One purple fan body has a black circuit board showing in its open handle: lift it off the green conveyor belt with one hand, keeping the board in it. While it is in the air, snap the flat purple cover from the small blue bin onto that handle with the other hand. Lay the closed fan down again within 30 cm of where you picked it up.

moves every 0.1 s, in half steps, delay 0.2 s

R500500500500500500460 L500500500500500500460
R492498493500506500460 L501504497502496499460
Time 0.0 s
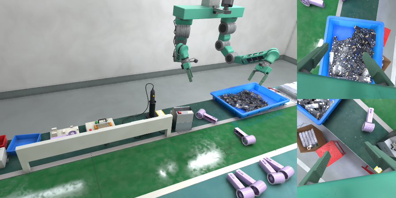C531 R591684637539590479478487403104e575672733 L716683631456586473466512593104e699666723

R478492484498514501460 L503510492506488495460
R462486470497524499500 L502516486511480490500
R449482461496532500500 L504522482512474487500
R441480459496536500460 L503524480511470486460
R437478460496538500460 L505522479511468486460
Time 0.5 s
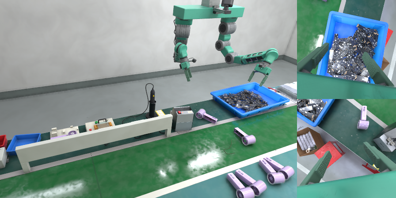C531 R586682633536589474467486407094e576672731 L716685630462589474457509590100e698666722

R434478464495538498463 L504520478510468484460
R433478465495540498500 L506518477508468485466
R429478467495540498500 L506516477503468485500
R429478471495538498500 L505512475502466486500
R428476474495538498500 L502510474500466487500
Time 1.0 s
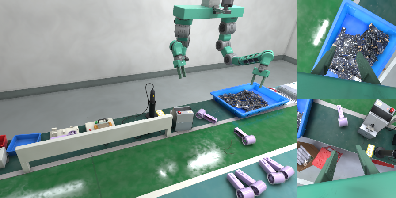C531 R569676623526588459438483424049e578675723 L718691624482595473435509576056e695668721

R427476477495538498500 L502508474497466486500
R424476478495538498500 L502506472495466487500
R422476484495538498500 L501500470493466486500
R420474485493540499500 L500498469491468487500
R420474489493540499500 L498496470489468488500
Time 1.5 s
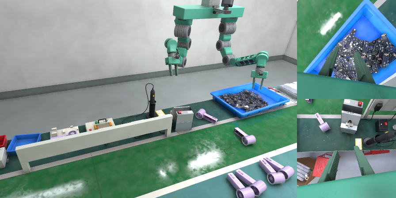C531 R551670617513585449416482449044e577676715 L719693617501595469417518553044e692670720

R419476492493538499500 L497494468486468489500
R420474494492538497500 L494490467484468490500
R419474496492538497500 L492488466482470491500
R421474500492538497500 L489484465480470492500
R422476502490536498500 L487484466478472493500
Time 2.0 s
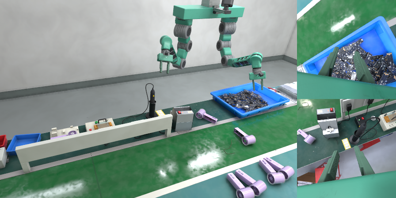C531 R531664615496582442403482481044e573677708 L718691609520590462408531525044e688671719

R419476503490538498500 L484480465474474493500
R420476505490538498500 L480478465473476496500
R420476505490538498500 L477474464471476497500
R421478504488538499500 L475472464470478499500
R423480503488538499500 L473472464469480500500
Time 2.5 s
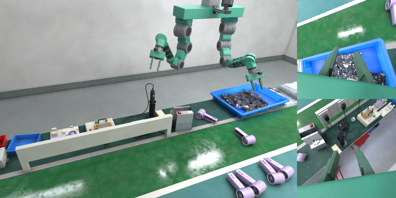C531 R510658615479577440402484515044e569677702 L714686600535580451407538496044e685673718

R424486501487536497500 L469470466470482502500
R426492495487536497500 L465468466468484503500
R434496489487532497500 L467468470470486502500
R448500486490528498500 L469474475475488504500
R469502489494518501500 L481482485483492502500
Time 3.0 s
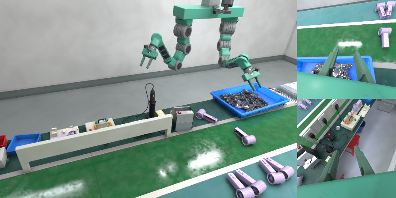C531 R491654615461572442412490546044e563677697 L706678592543565438410532471044e681674718

R487502493496508502500
hold
hold
hold
hold
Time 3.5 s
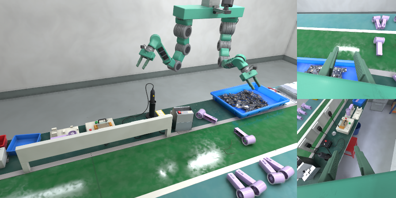C531 R486654613455569443417492556044e561678696 L703676589545559434411528464044e680674718

B500496501
L500500500 B499490503
B498483505
B498476508
B498469510
B497463511
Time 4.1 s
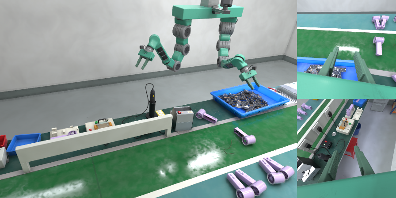C531 R483654611456569443417492555044e558678694 L701676589546559434411528464044e676674718

B497457513
B496452515
B496446517
B496441518
B496437520
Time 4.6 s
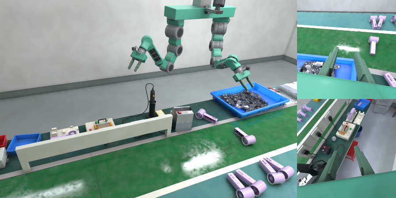C531 R470654599458569441414492551044e541678685 L688676586549559436413528460044e658674714

B495434521
B495431522
B495428522
B495426523
B495425523
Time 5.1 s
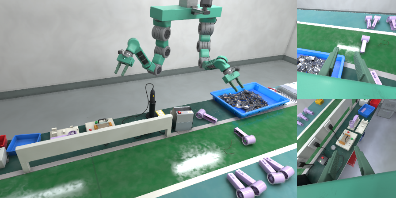C531 R448655577463569438411492545044e513678668 L667676580553559440416528454044e628674705

B495423524
B495424523
B495424524
B495426523
B495428523
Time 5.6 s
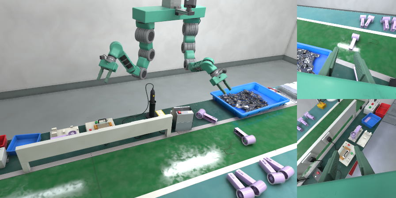C531 R424654549468569435408492537044e482678645 L642676570558559444420528447044e593674692

B495429522
B495432521
B495437519
L505500502500500500500 B496440519
R501500502 B496445517
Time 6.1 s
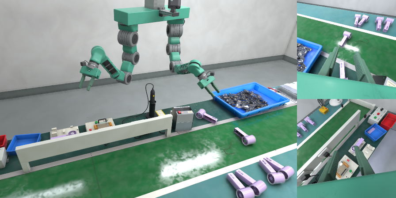C531 R404654520473569433405492530044e454678621 L619676559562559449425528441044e560674677

L502500499 B496450516
B497456514
B497462512
B498467510
B498474508
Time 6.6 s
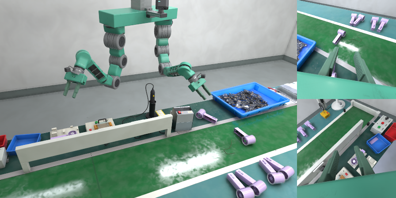C531 R391654499477569431403492524044e434678602 L603676550565559453428528436044e537674664

B498481506
B499488504
hold
hold
hold
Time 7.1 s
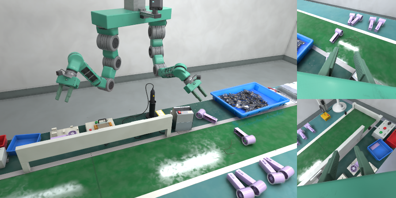C531 R385654488479569431403492521044e426678593 L596676545566559455430528434044e527674657

hold
hold
hold
hold
R486512494503506496500
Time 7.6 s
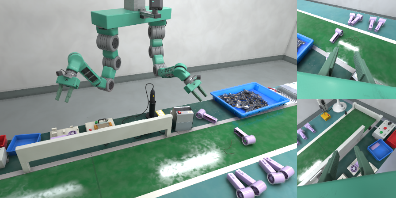C531 R385654488479569431403492521044e426678593 L596676545566559455430528434044e527674657

R470524486505514493500
R452540477507522487500
R442548474508528485500
R435554475510532484500
R434552477510532484500
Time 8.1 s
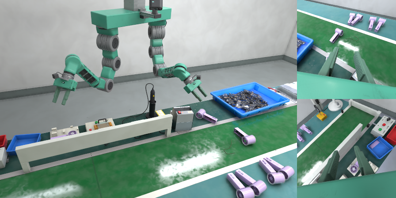C531 R380658486477572435404496529044e424677590 L596676545566559455430528434044e527674657

R435550479511532486500
R435552484509532487500
R435548486509534487500
R436550490509534487500
R437546492510534488500
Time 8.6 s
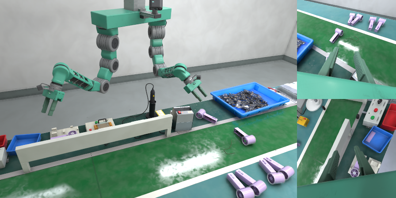C531 R364672480472581449416505554044e418675581 L596676545566559455430528434044e527674657

R437546496509534491500
R439544500509534491500
R441544503509534491500
R440542506509534491500
R439540509509534491500
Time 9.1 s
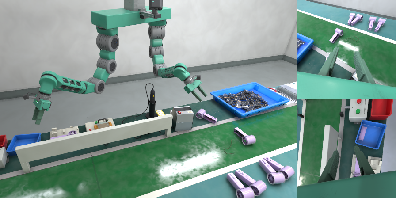C531 R348684478468588465437507577044e412671573 L596676545566559455430528434044e527674657

R441538512510534493500
R443538516509534495500
R445544519509536495500
R447552520509534495500
R458554515507526496500
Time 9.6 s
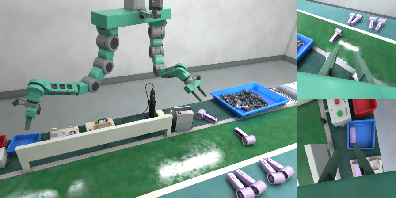C531 R333694481466592482463504593044e404666566 L596676545566559455430528434044e527674657

R473554509504514498500
R487546505502508499500
R493532504
R496516500
R497508499
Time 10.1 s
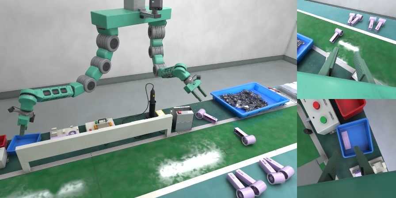C531 R324707484467594494482500598044e400663563 L596676545566559455430528434044e527674657

hold
hold
hold
R500504500 L500504500
R500518500e501520502 L500518500e500518500
R501536502e500538500 L500534500e500536500
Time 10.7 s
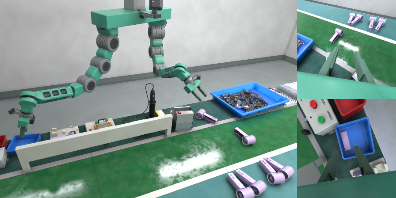C531 R323710484467594494482500598044e400663563 L596676545566559455430528434044e527674657

R501544502e500548500 L500544500e500546500
R500536500e500540500 L500534500e500538500
R499520498e500524500 L500522500e500524500
hold
hold
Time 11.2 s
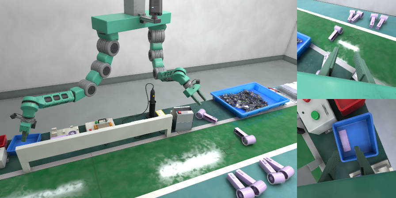C531 R323718484467594494482500598044e400671563 L596684545566559455430528434044e527682657

hold
hold
hold
R498514501501498493470
R496530505503498483500
R493552508507496474500
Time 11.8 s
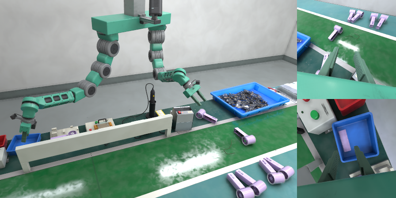C531 R323719484467594494482500598044e400672563 L596684545566559455430528434044e527683657

R493568508507496470500
R494572505505496475500
R497566504501498484500
R499556503
R501546502499500498500
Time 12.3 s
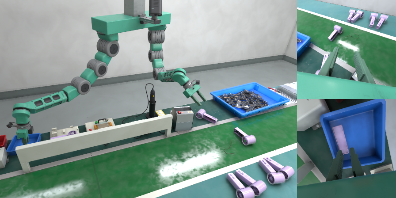C531 R321733485487599498479499598016e391665559 L596684545566559455430528434044e527683657

R500530500
R500520500
R500512500
R500510500
R501512502
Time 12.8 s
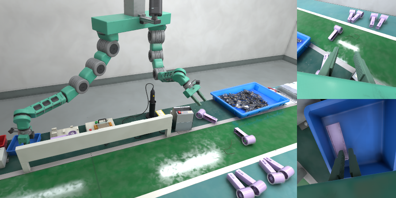C531 R321742486489599497479500598013e389662558 L596684545566559455430528434044e527683657

R501510502502500499500
hold
hold
hold
hold
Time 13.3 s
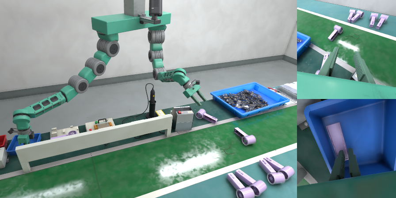C531 R321742485490599498479500598013e389661557 L596684545566559455430528434044e527683657

R501506502500500500487
hold
hold
R501506502501500502500
hold
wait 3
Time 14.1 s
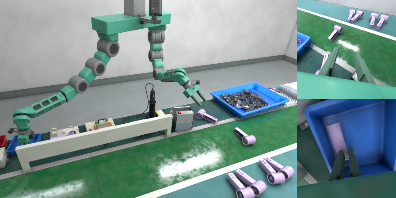C531 R321742485490599498479500598013e389661557 L596684545566559455430528434044e527683657

hold
hold
R502504504
hold
R501502502
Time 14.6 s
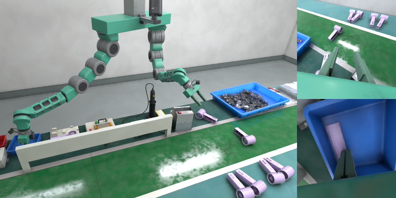C531 R321742485489599498479500598001e389661557 L596684545566559455430528434044e527683657

R501494502
R501482502
R500462500
R500446500498500501500
R502422499496498502500
R506406504494496505500
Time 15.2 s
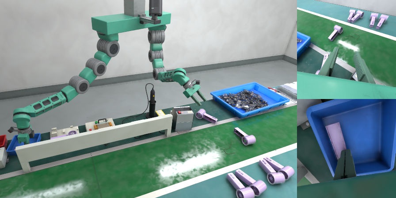C531 R322739486489599498479500598000e390663558 L596684546566559455430528434044e527683657

R514402506486492512500
R527412513477488516500
R540420525472486521500
R545422535472486521500
R549418538474486520500
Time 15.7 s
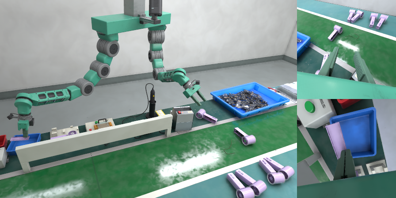C531 R324717487482597486473508596000e397672566 L596684545566559455430528434044e527683657

R550416540478488518500
R551416543480490519500
R553418547482490518500
R554420549484490517500
R553418547483490515500
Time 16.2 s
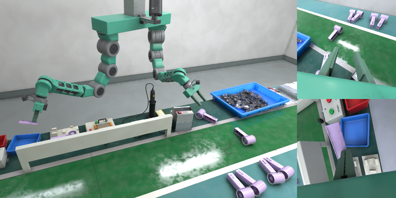C531 R336696497468587464460523589000e412684583 L596684545566559455430528434044e527683657

R551418548485490514500
R552420550485492514500
R552418550488492515500
R555420550488492515500
R552418550488492515500
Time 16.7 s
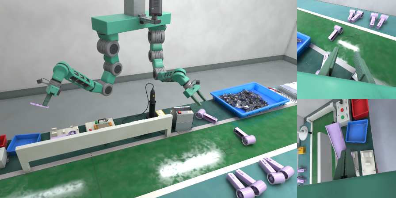C531 R350675509460576449450528582000e423688597 L596684545567559455430528434044e527683657

R552422550487494514500
R544430543490494512500
R534448532493496508500
R518470518
R506488508499500503500
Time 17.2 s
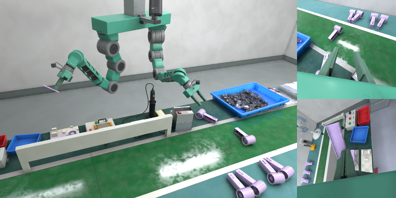C531 R363656522454565439442530575000e431688606 L596684546567559455430528434044e527683657

hold
hold
hold
B501502500
B503508502
B507516504
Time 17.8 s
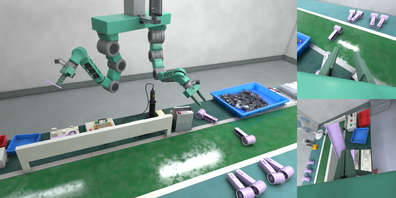C531 R365652524453563438440529575000e432687607 L596684545566559455430528434044e527683657

B512524505
B516532507
B519540509
B521547511
B524552511
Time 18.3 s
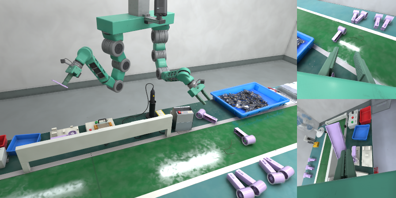C531 R374652525454563437439529574000e443687610 L605685549567559456431528433044e537683661

B527557513
B529561514
R502500499 B530565514
B531567514
B530566515
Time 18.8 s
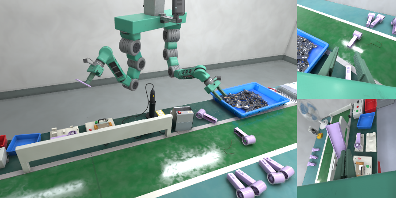C531 R410652531457563435436529571000e473687619 L640684566569559459434528430044e564683674

B530565515
B530564515
B529562514
B527558513
B524553512
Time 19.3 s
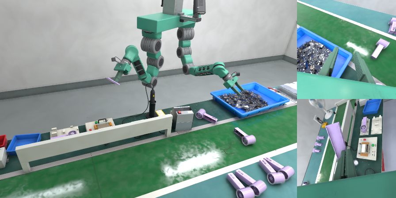C531 R452652541460563433432529568000e510687631 L680684588571559462438528427044e598683692

B522548511
B519541509
B516534507
B512526506
B508517504
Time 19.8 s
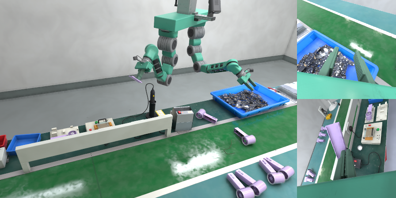C531 R485652550463563431430529565000e538687643 L710684607573559465441528424044e624683707

B505509502
R496498497
hold
hold
hold
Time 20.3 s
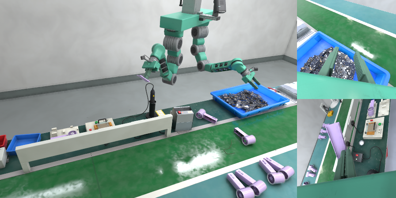C531 R495652553464563431429530564000e547687647 L719684613573559466442528424044e632683712

hold
hold
hold
R520494490500492500500 L503500496501496493500
R545488479500484500500 L506498495501492484500
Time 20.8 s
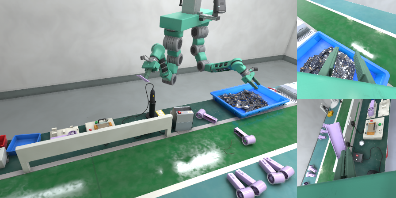C531 R494652553464563431429530564000e547687646 L719684612573559466442528424044e632683711

R570482466500474500500 L509496491499486476500
R587480460500468500500 L511494490498484470500
R598478459499464498500 L508490489499486467500
R602478462497464499500 L505484488500488464500
R600480467498464501500 L503476489499490462500
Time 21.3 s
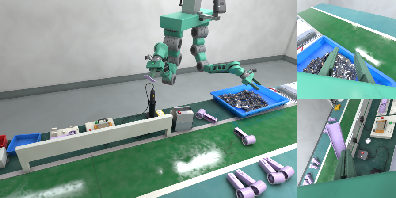C531 R507649547475563426420529552000e546687644 L721684611584548473453536419044e631683710

R602482470501464502500 L502476490499492462500
R600484476501464502500 L497470490500494464500
R602484479500464500500 L495468491500494464500
R602486484500464500500 L494466492499494462500
R604486487501464502500 L492464493499496462500
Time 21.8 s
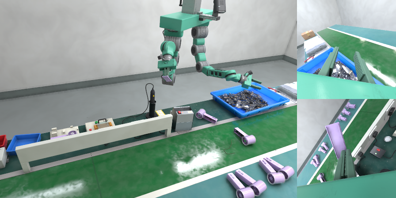C531 R532644539498563422407528525000e545685638 L721678608596519480473547416044e629684708

R602486493500464504500 L490458494499498462500
R604488496500464504500 L489458497500498464500
R604488501499464503500 L487456497501498462500
R603490504501464502500 L486454498501498462500
R603488508500462504500 L484456499501498462500
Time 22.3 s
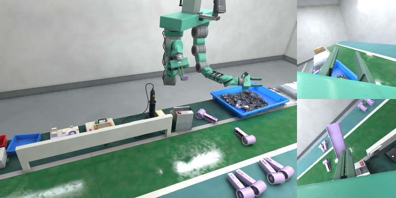C531 R558641536520563425403525496000e546682632 L719669607598488483492552415044e628685707

R602490511500464504500 L483454502499498462500
R602492515500464504500 L483454502499498462500
R602492520500464504500 L481454503499498462500
R600492525500464504500 L480456506499498462500
R598492529500464504500 L480458508500496464500
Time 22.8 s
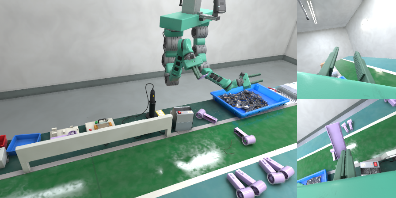C531 R584638539539565434408522466000e550680626 L715657607589457485510551415044e629685706

R595492532500464504500 L478456509499498462500
R594494535498466505500 L475458508499498462500
R594492539497466504500 L476462510499498462500
R594494544498464505500 L475460513499498462500
R593494549498464505500 L473464514499500462500
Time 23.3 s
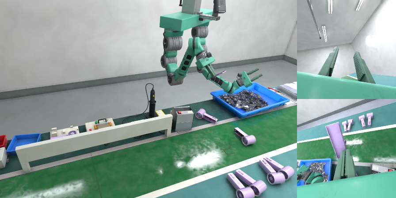C531 R609636546554567449422517440000e556676622 L709646608571431487528544415044e631684705

R590494553498464505500 L472466515499500462500
R587494556497466504500 L472470515499500462500
R586496559498464505500 L472474516499500462500
R584496563498464505500 L472478516499500462500
R582496568498464505500 L473480518501500462500
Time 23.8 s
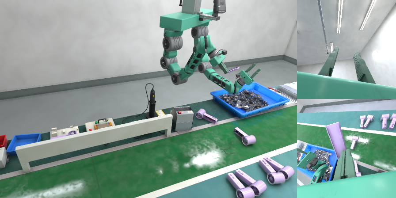C531 R632635558564569466443512419000e564673620 L702637612546412488541532415044e634684705

R578496570497466504500 L474484520499502462500
R576496574496466505500 L475488522499504462500
R573496577496464505500 L476492523501504462500
R569496582496464505500 L479494524501504463500
R565498583497466504500 L482500527503506462500
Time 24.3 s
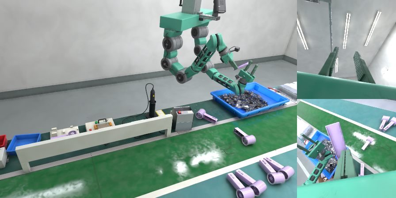C531 R652634575568572484469508405000e573669621 L696633616515402488548517414044e638683704

R562498585497466504500 L483504529503506462500
R558500587497466504500 L487508531504508464500
R555498591496466505500 L490512534504508464500
R550498593496466505500 L495516539507510465500
R546498594496466505500 L501516542510510466500
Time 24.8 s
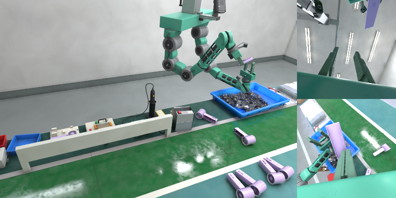C531 R669634597567574502499504400000e581665624 L691633623483403486547505412044e644682706

R542500595496466505500 L497502542510512466500
R537500594495468503500 L491486539510510468500
R530500581496472502500 L480464522507508478500
R520500562498480501500 L471456506503504489500
R510500533498488501500 L475462495
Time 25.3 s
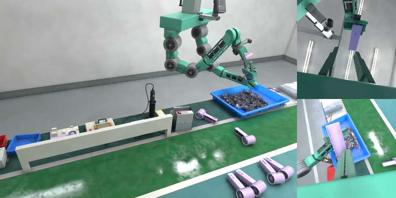C531 R680634620561578517528500404000e588660630 L690634633454413481539499408044e650681709

R504500512500496500500 L483474493
R501500502 L492486497
L495494498
hold
L500498500
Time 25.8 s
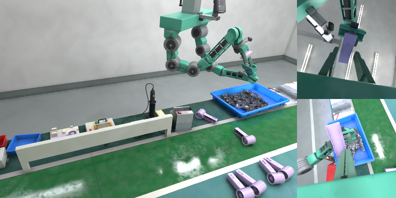C531 R683634629558578522537499407000e591659632 L685626633450416481537499407044e648682711

hold
hold
hold
L496494497
L492490497
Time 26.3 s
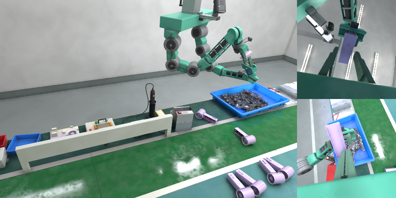C531 R683634629558578522537499407000e591659632 L685626633450416481537499407044e648682711

L491488496
L495494498502500499500
hold
L500500500
hold
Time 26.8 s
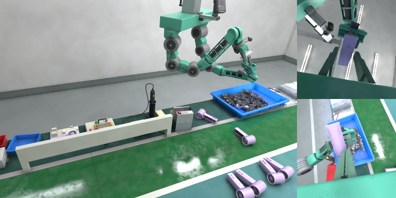C531 R683634629558578522537499407000e591659632 L683624633449416481537499407044e648682711

L500500500500500500460
L500500500500500500460
L500500500500500500460
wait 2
L500500500500500500461
hold
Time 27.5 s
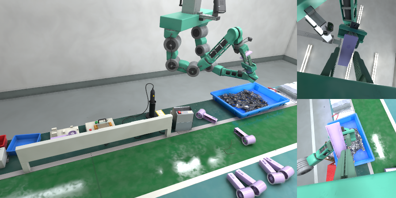C531 R683634629558578522537499407000e591659632 L683624632449416480537499407035e648682711

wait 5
R500500500500500500510
R500500500500500500507
hold
hold
hold
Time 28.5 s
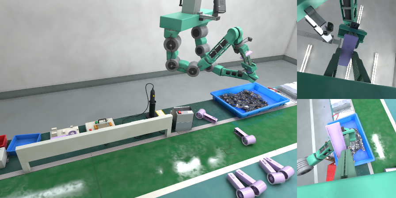C531 R683634629558578522537499407000e591659632 L683624632449416480537499407032e647682711

hold
R494494492501502502500 L503502501
R484480477499508503500 L505510502499498503500
R483482455498516505500 L509518504497498504500
R492508437499526507500 L509520504496500506500
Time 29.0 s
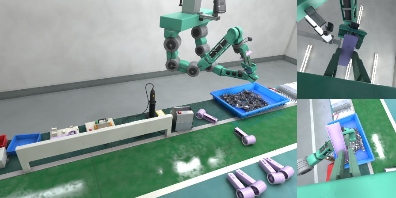C531 R683633628558578522537499407013e591658632 L683625633449416480537499407032e648682711

R505536426498532510500 L507518505496500506500
R510550423498536510500 L505514504496498506500
R510556423497538508500 L501510506493496513500
R508558424496538506500 L496506509488496524500
R506558423496536506540 L492500511483494533500
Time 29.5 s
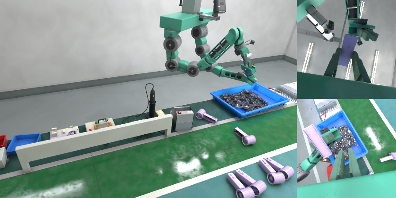C531 R682637613556582509515500401013e590658629 L685629634453413482538499408032e647683711

R503558422496536506540 L491494513482494536500
R502558420494538505540 L495486512483496538500
R498556422493538504540 L499484512483498538500
R495558420495538503540 L503482510483498538500
R491558421494536501540 L506482508482498536500
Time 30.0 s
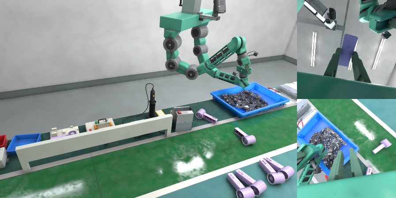C531 R683652593551585489483497401021e589664627 L684628636478403492543498410032e638687715

R491558421493536499540 L510478506482500536500
R489558420493538499540 L512478505483502538500
R485560422493538499500 L510480502483504538500
R482560421492536497500 L510478497483504538500
R481562422491536496500 L511476495483506538500
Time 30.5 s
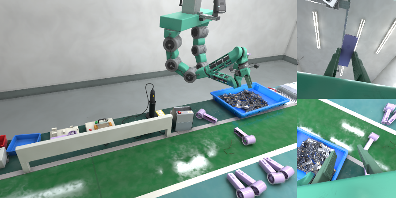C531 R681666573543585469452492412066e586670626 L686623638510401507544498410032e631688716

R479562423490536494500 L511476490485506537500
R476566427489536492500 L509476487485508537500
R472568427490534489500 L506476481486508539500
R471568430489534488500 L504476478486510539500
R472570431489534488500 L500476473488512538500
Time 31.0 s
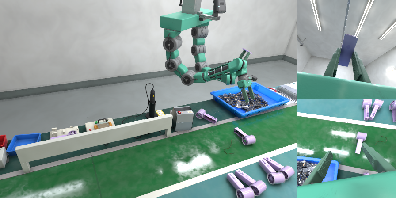C531 R676682554534580451427489433088e582676626 L688617637542411519540499408032e628687712

R471576434491534487500 L498474470487512536500
R473580438494532485500 L494474467487512536500
R478580444497528486500 L490474463490514537500
R490570454499520489500 L484474461492516538500
R500554469501512493500 L482470460492518538500
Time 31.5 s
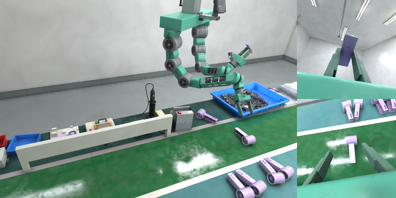C531 R669701537525573437410494457088e577681626 L688611630569432523531500405032e625683703

R502536479501506497500 L478470457491520536500
R503520485499504498500 L471468456493520535500
R503512492 L466468455495520534500
L459466456497522533500
L457464455497524533500
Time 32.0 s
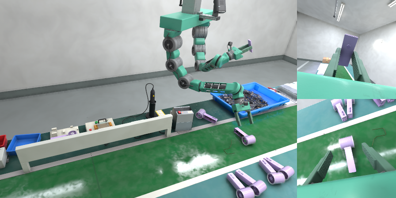C531 R668713528522572434405500468088e578682624 L683604619590459514516501401032e620675693

L457466459498524530500
L463470467499520525500
R500500500 L476482479501514515500
L488490490
hold
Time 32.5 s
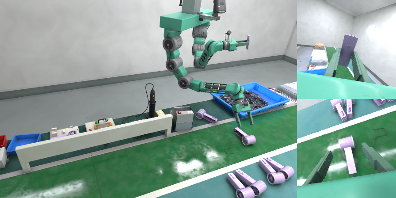C531 R668714528522572434405500468088e578682624 L673596609599485497497500400032e614665684

hold
hold
R503518489
R509540478
R515562463
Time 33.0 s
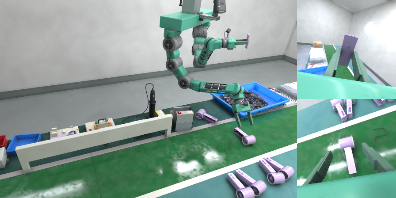C531 R668714528522572434405500468088e578682624 L671594608599487494494500400032e613664683

R519570454
R517566455
R514554461
R511538469502498499500
R507526478
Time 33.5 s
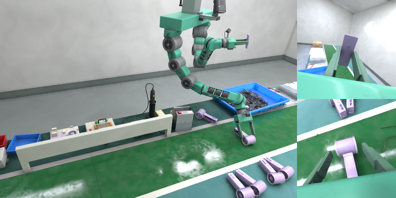C531 R672729518522572434405499468088e583679618 L672594608599487494494500400032e613664683

R505516484
R503514492
hold
R502500499
hold
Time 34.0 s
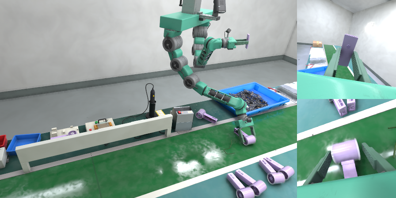C531 R674735514522572435405500467088e586675614 L671594608599487494494500400032e613664683

R502500499500500500460
R500500500500500500460
R500500500500500500460
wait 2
R500500500500500500460
R500500500500500500460
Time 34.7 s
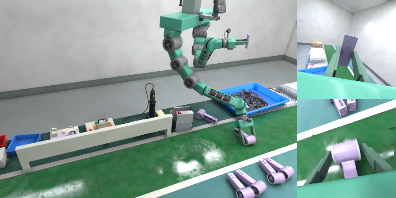C531 R674735514523572435405500467082e587675614 L671594608599487494494500400032e613664683

R500500500500500500460
R500500500500500500490
R500500500500500500490
R500500500500500500490
hold
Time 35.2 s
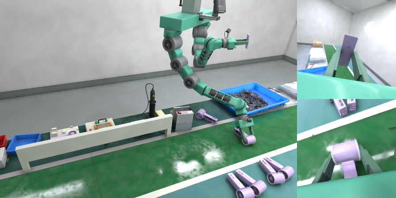C531 R674735514523572435405500467061e587675614 L672594608599487494494500400032e613664683

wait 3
R497486499497502504500 L489514488504502507500
R497470499496502506500 L476528474507506514500
R496452500495502512500 L458544458513512520500
R491442500492502520500 L449554449516514523500
R483438506489502526500 L441564442519516524500
R474438511484502531500 L439566442521518523500
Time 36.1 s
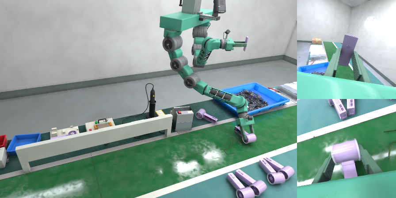C531 R673730514519572433405495468061e587675614 L667599603599496490490504401032e611663682

R464444518481502532500 L436568441523520522500
R459446521479504533500 L435568443524520521500
R456442525478506532500 L433568444526520520500
R454434528477508530500 L431570448525520519500
R452430534476510528500 L432572454524520517500
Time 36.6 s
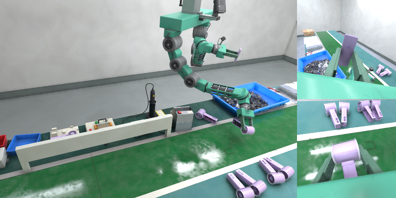C531 R666715517501564423409468472061e587675618 L652616589596518477473519406032e605659679

R448424538476512528500 L429576458526520516500
R445420542475514526500 L429576462528520515500
R444416544474516524500 L429576467528520515500
R442414550475516522500 L429578471527520513500
R445414555475518517500 L429580476527518513500
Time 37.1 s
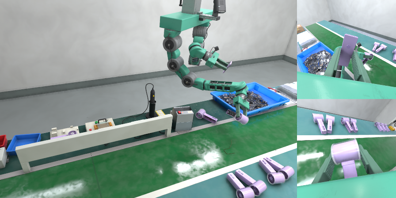C531 R655699525483548414417445486061e583679626 L636632578588536468457533416032e600656678

R445416555476518515500 L428580483529518512500
R444416558477520512500 L428580487529520512500
R443418560478520509500 L432584494529520512500
R446422561479518506500 L441586499529518512500
R454432555479516504500 L464574500525514510500
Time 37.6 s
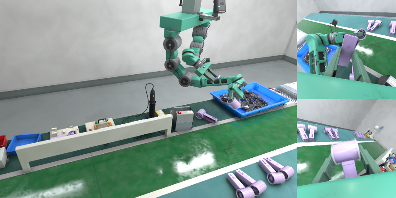C531 R640676539464524410427432512061e578681632 L616654571577555466438547437032e596654677

R464448543484514504500e493500508 L487558502517510507500e503516501
R480470526 L505538502509506504500
R492488511 L512524501505504502500
L509508500
L506504499501500502500
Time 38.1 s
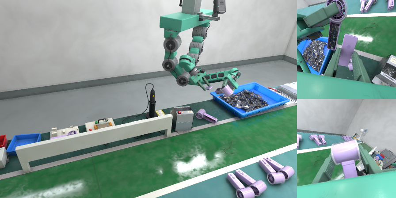C531 R630661551453510412432433529061e574682636 L608671572569566469429552453032e595656677

hold
hold
hold
hold
hold
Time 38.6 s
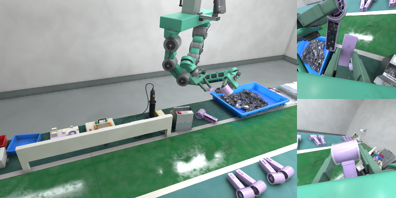C531 R630661551452509413432433530061e574682636 L610673572568567469428552454032e596656677

L515492503503496496500
L536484509507492492500
L561476509510486488500
L574478509511482486500
L566484507508486489500
L542494503505492493500
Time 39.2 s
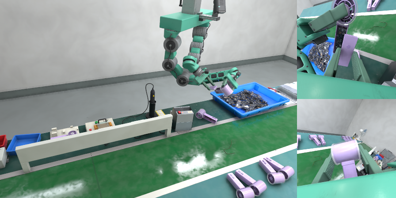C531 R630661551452509413432433530061e574682636 L618669573573564477434558452032e597654675

L522502500
L512506496
L507506496
L505506497
L501504497
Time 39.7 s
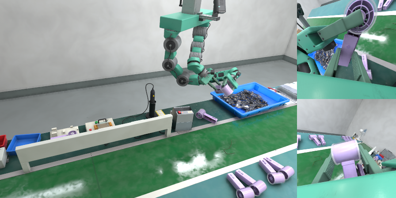C531 R630661551452509413432433530061e574682636 L627668573577561483440563451032e600652673

L498502496
L497500495
L497502495
L498500492499502503500
L498500492497504504500
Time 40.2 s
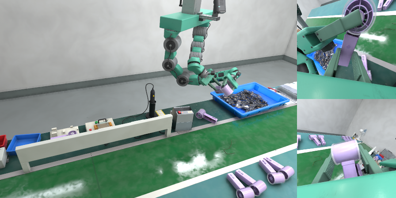C531 R630661551452509413432433530061e574682636 L627669572577561484440563451032e600651673

L502500495495508507500
L503502496491512509500
L505504497490514512500
L505504497490514512500
L505504497
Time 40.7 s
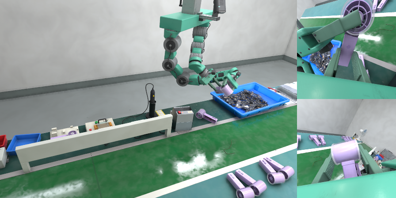C531 R630661551453509412432433530061e574682636 L627670571573565476433557452032e601654674

L505504497497504504500
L508506498
L510506497
L511506499
R498498501500500500500 L510506497
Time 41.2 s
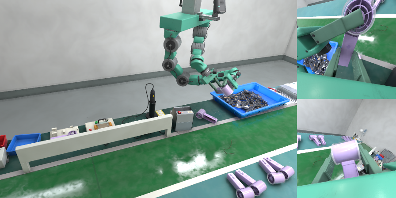C531 R630661551452509413432433530061e574682636 L628671571568567470428552454032e603659677

L504502500
L499496503
L494490505
L491490505
L491490505
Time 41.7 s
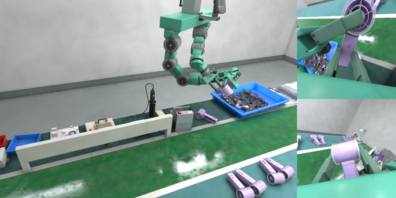C531 R630661551452509413432433530061e574682636 L628671571568567470428552454032e604659678

hold
hold
hold
L497498499
L501500497499500498512
L502500499
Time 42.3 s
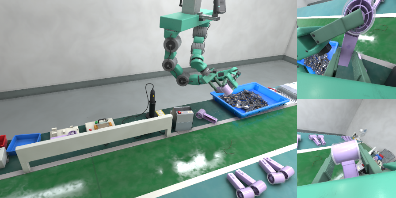C531 R630661552452510413432433530061e574682636 L627670572568567470428552454032e603659677

hold
hold
hold
hold
L498500501
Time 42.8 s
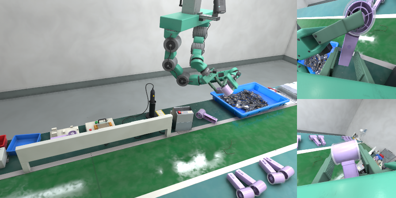C531 R630661551452509413432433530061e574682636 L628670571568567470428553454044e603659678

L488488504
L475472508498502501500
L459444512496508502500
R501502497 L449420515497512504500
R512516485506496499500 L454402510496520505500
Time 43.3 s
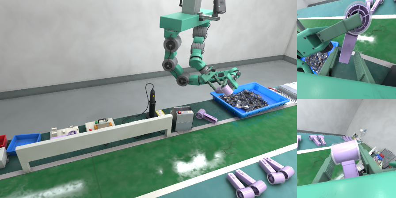C531 R630661551452509413432433530061e574682636 L624666572568567469428552455044e602659678

R526536467511490499500 L460396505491524505500
R542556447516484496500 L469396505489528505500
R550572436521482494500 L472398507490530503500
R558580432524480490500 L478410509492528502500
R557582435525478487500 L482430509492520502500
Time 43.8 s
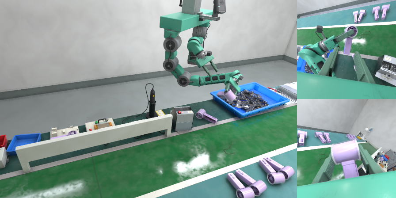C531 R636669544459517411429432520061e576682634 L614642575557567452418546467044e599655679

R558586441525478483500 L489462505496510500500
R557588444528478479500
R557586448527480477500
R555578454525482474500 L502500499
R554576461526484471500
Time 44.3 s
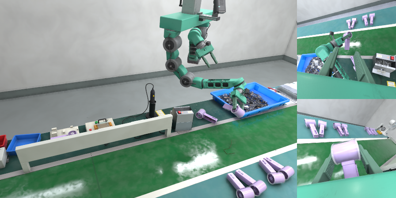C531 R650691528477541412420441493061e581680628 L611630576551564443414545475044e599653679

R552570466525486469500
R550564470523488470500
R547558474522490468500
R545552477521494467500
R544548480521496467500
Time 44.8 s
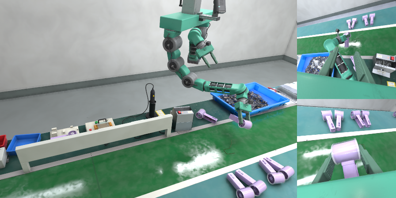C531 R663708519499561421410465474061e584678622 L611630576551564443414545475044e599653679

R540554482521498467500
R536560482519498468500
R525568487513498478500
R514568493507498487500
R506556499504500494500
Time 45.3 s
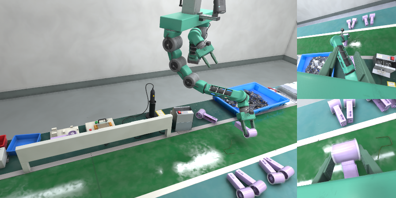C531 R673722514519571433405496468061e586676615 L611630576551564443414545475044e599653679

R503544501
R503526501
R500518500500500500523
R500508500
R500502500
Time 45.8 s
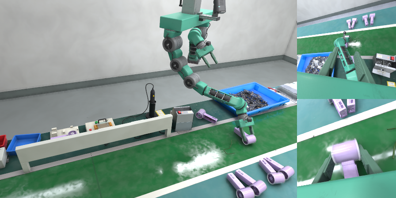C531 R674734513522572434405500468061e587675614 L611630576551564443414545475044e599653679

hold
hold
hold
hold
hold
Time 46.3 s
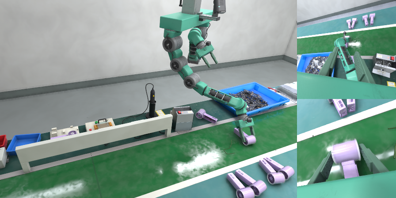C531 R674735513522572434405500468078e587675614 L611630576551564443414545475044e599653679

hold
hold
R495482516
R490460532
R483434551
R480422557
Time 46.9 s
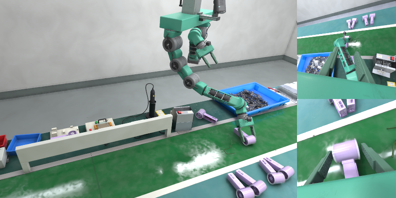C531 R673732515522572434405500468084e586676614 L611630576551564443414545475044e599653679

R479406556
R483408549
R486416539
R490436530
R493464517
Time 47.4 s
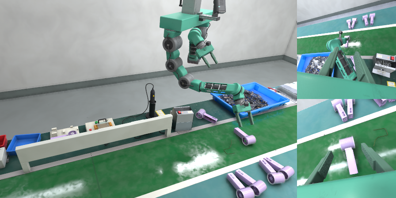C531 R669711528523572434405500468084e578681623 L611630576551565443414545475044e599653679

hold
hold
hold
hold
R500500500
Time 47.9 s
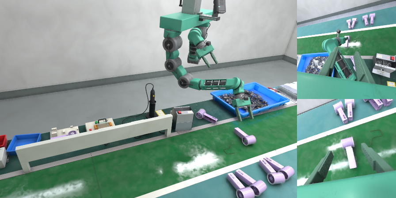C531 R668705532522572434405500468084e577681625 L611630576551564443414545475044e599653679

hold
hold
hold
hold
hold
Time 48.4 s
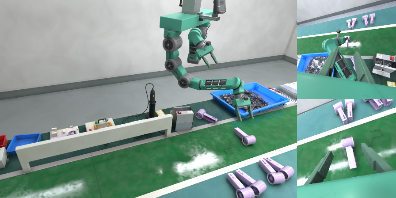C531 R668705532522572434405500468084e577681625 L611630576551564443414545475044e599653679

done
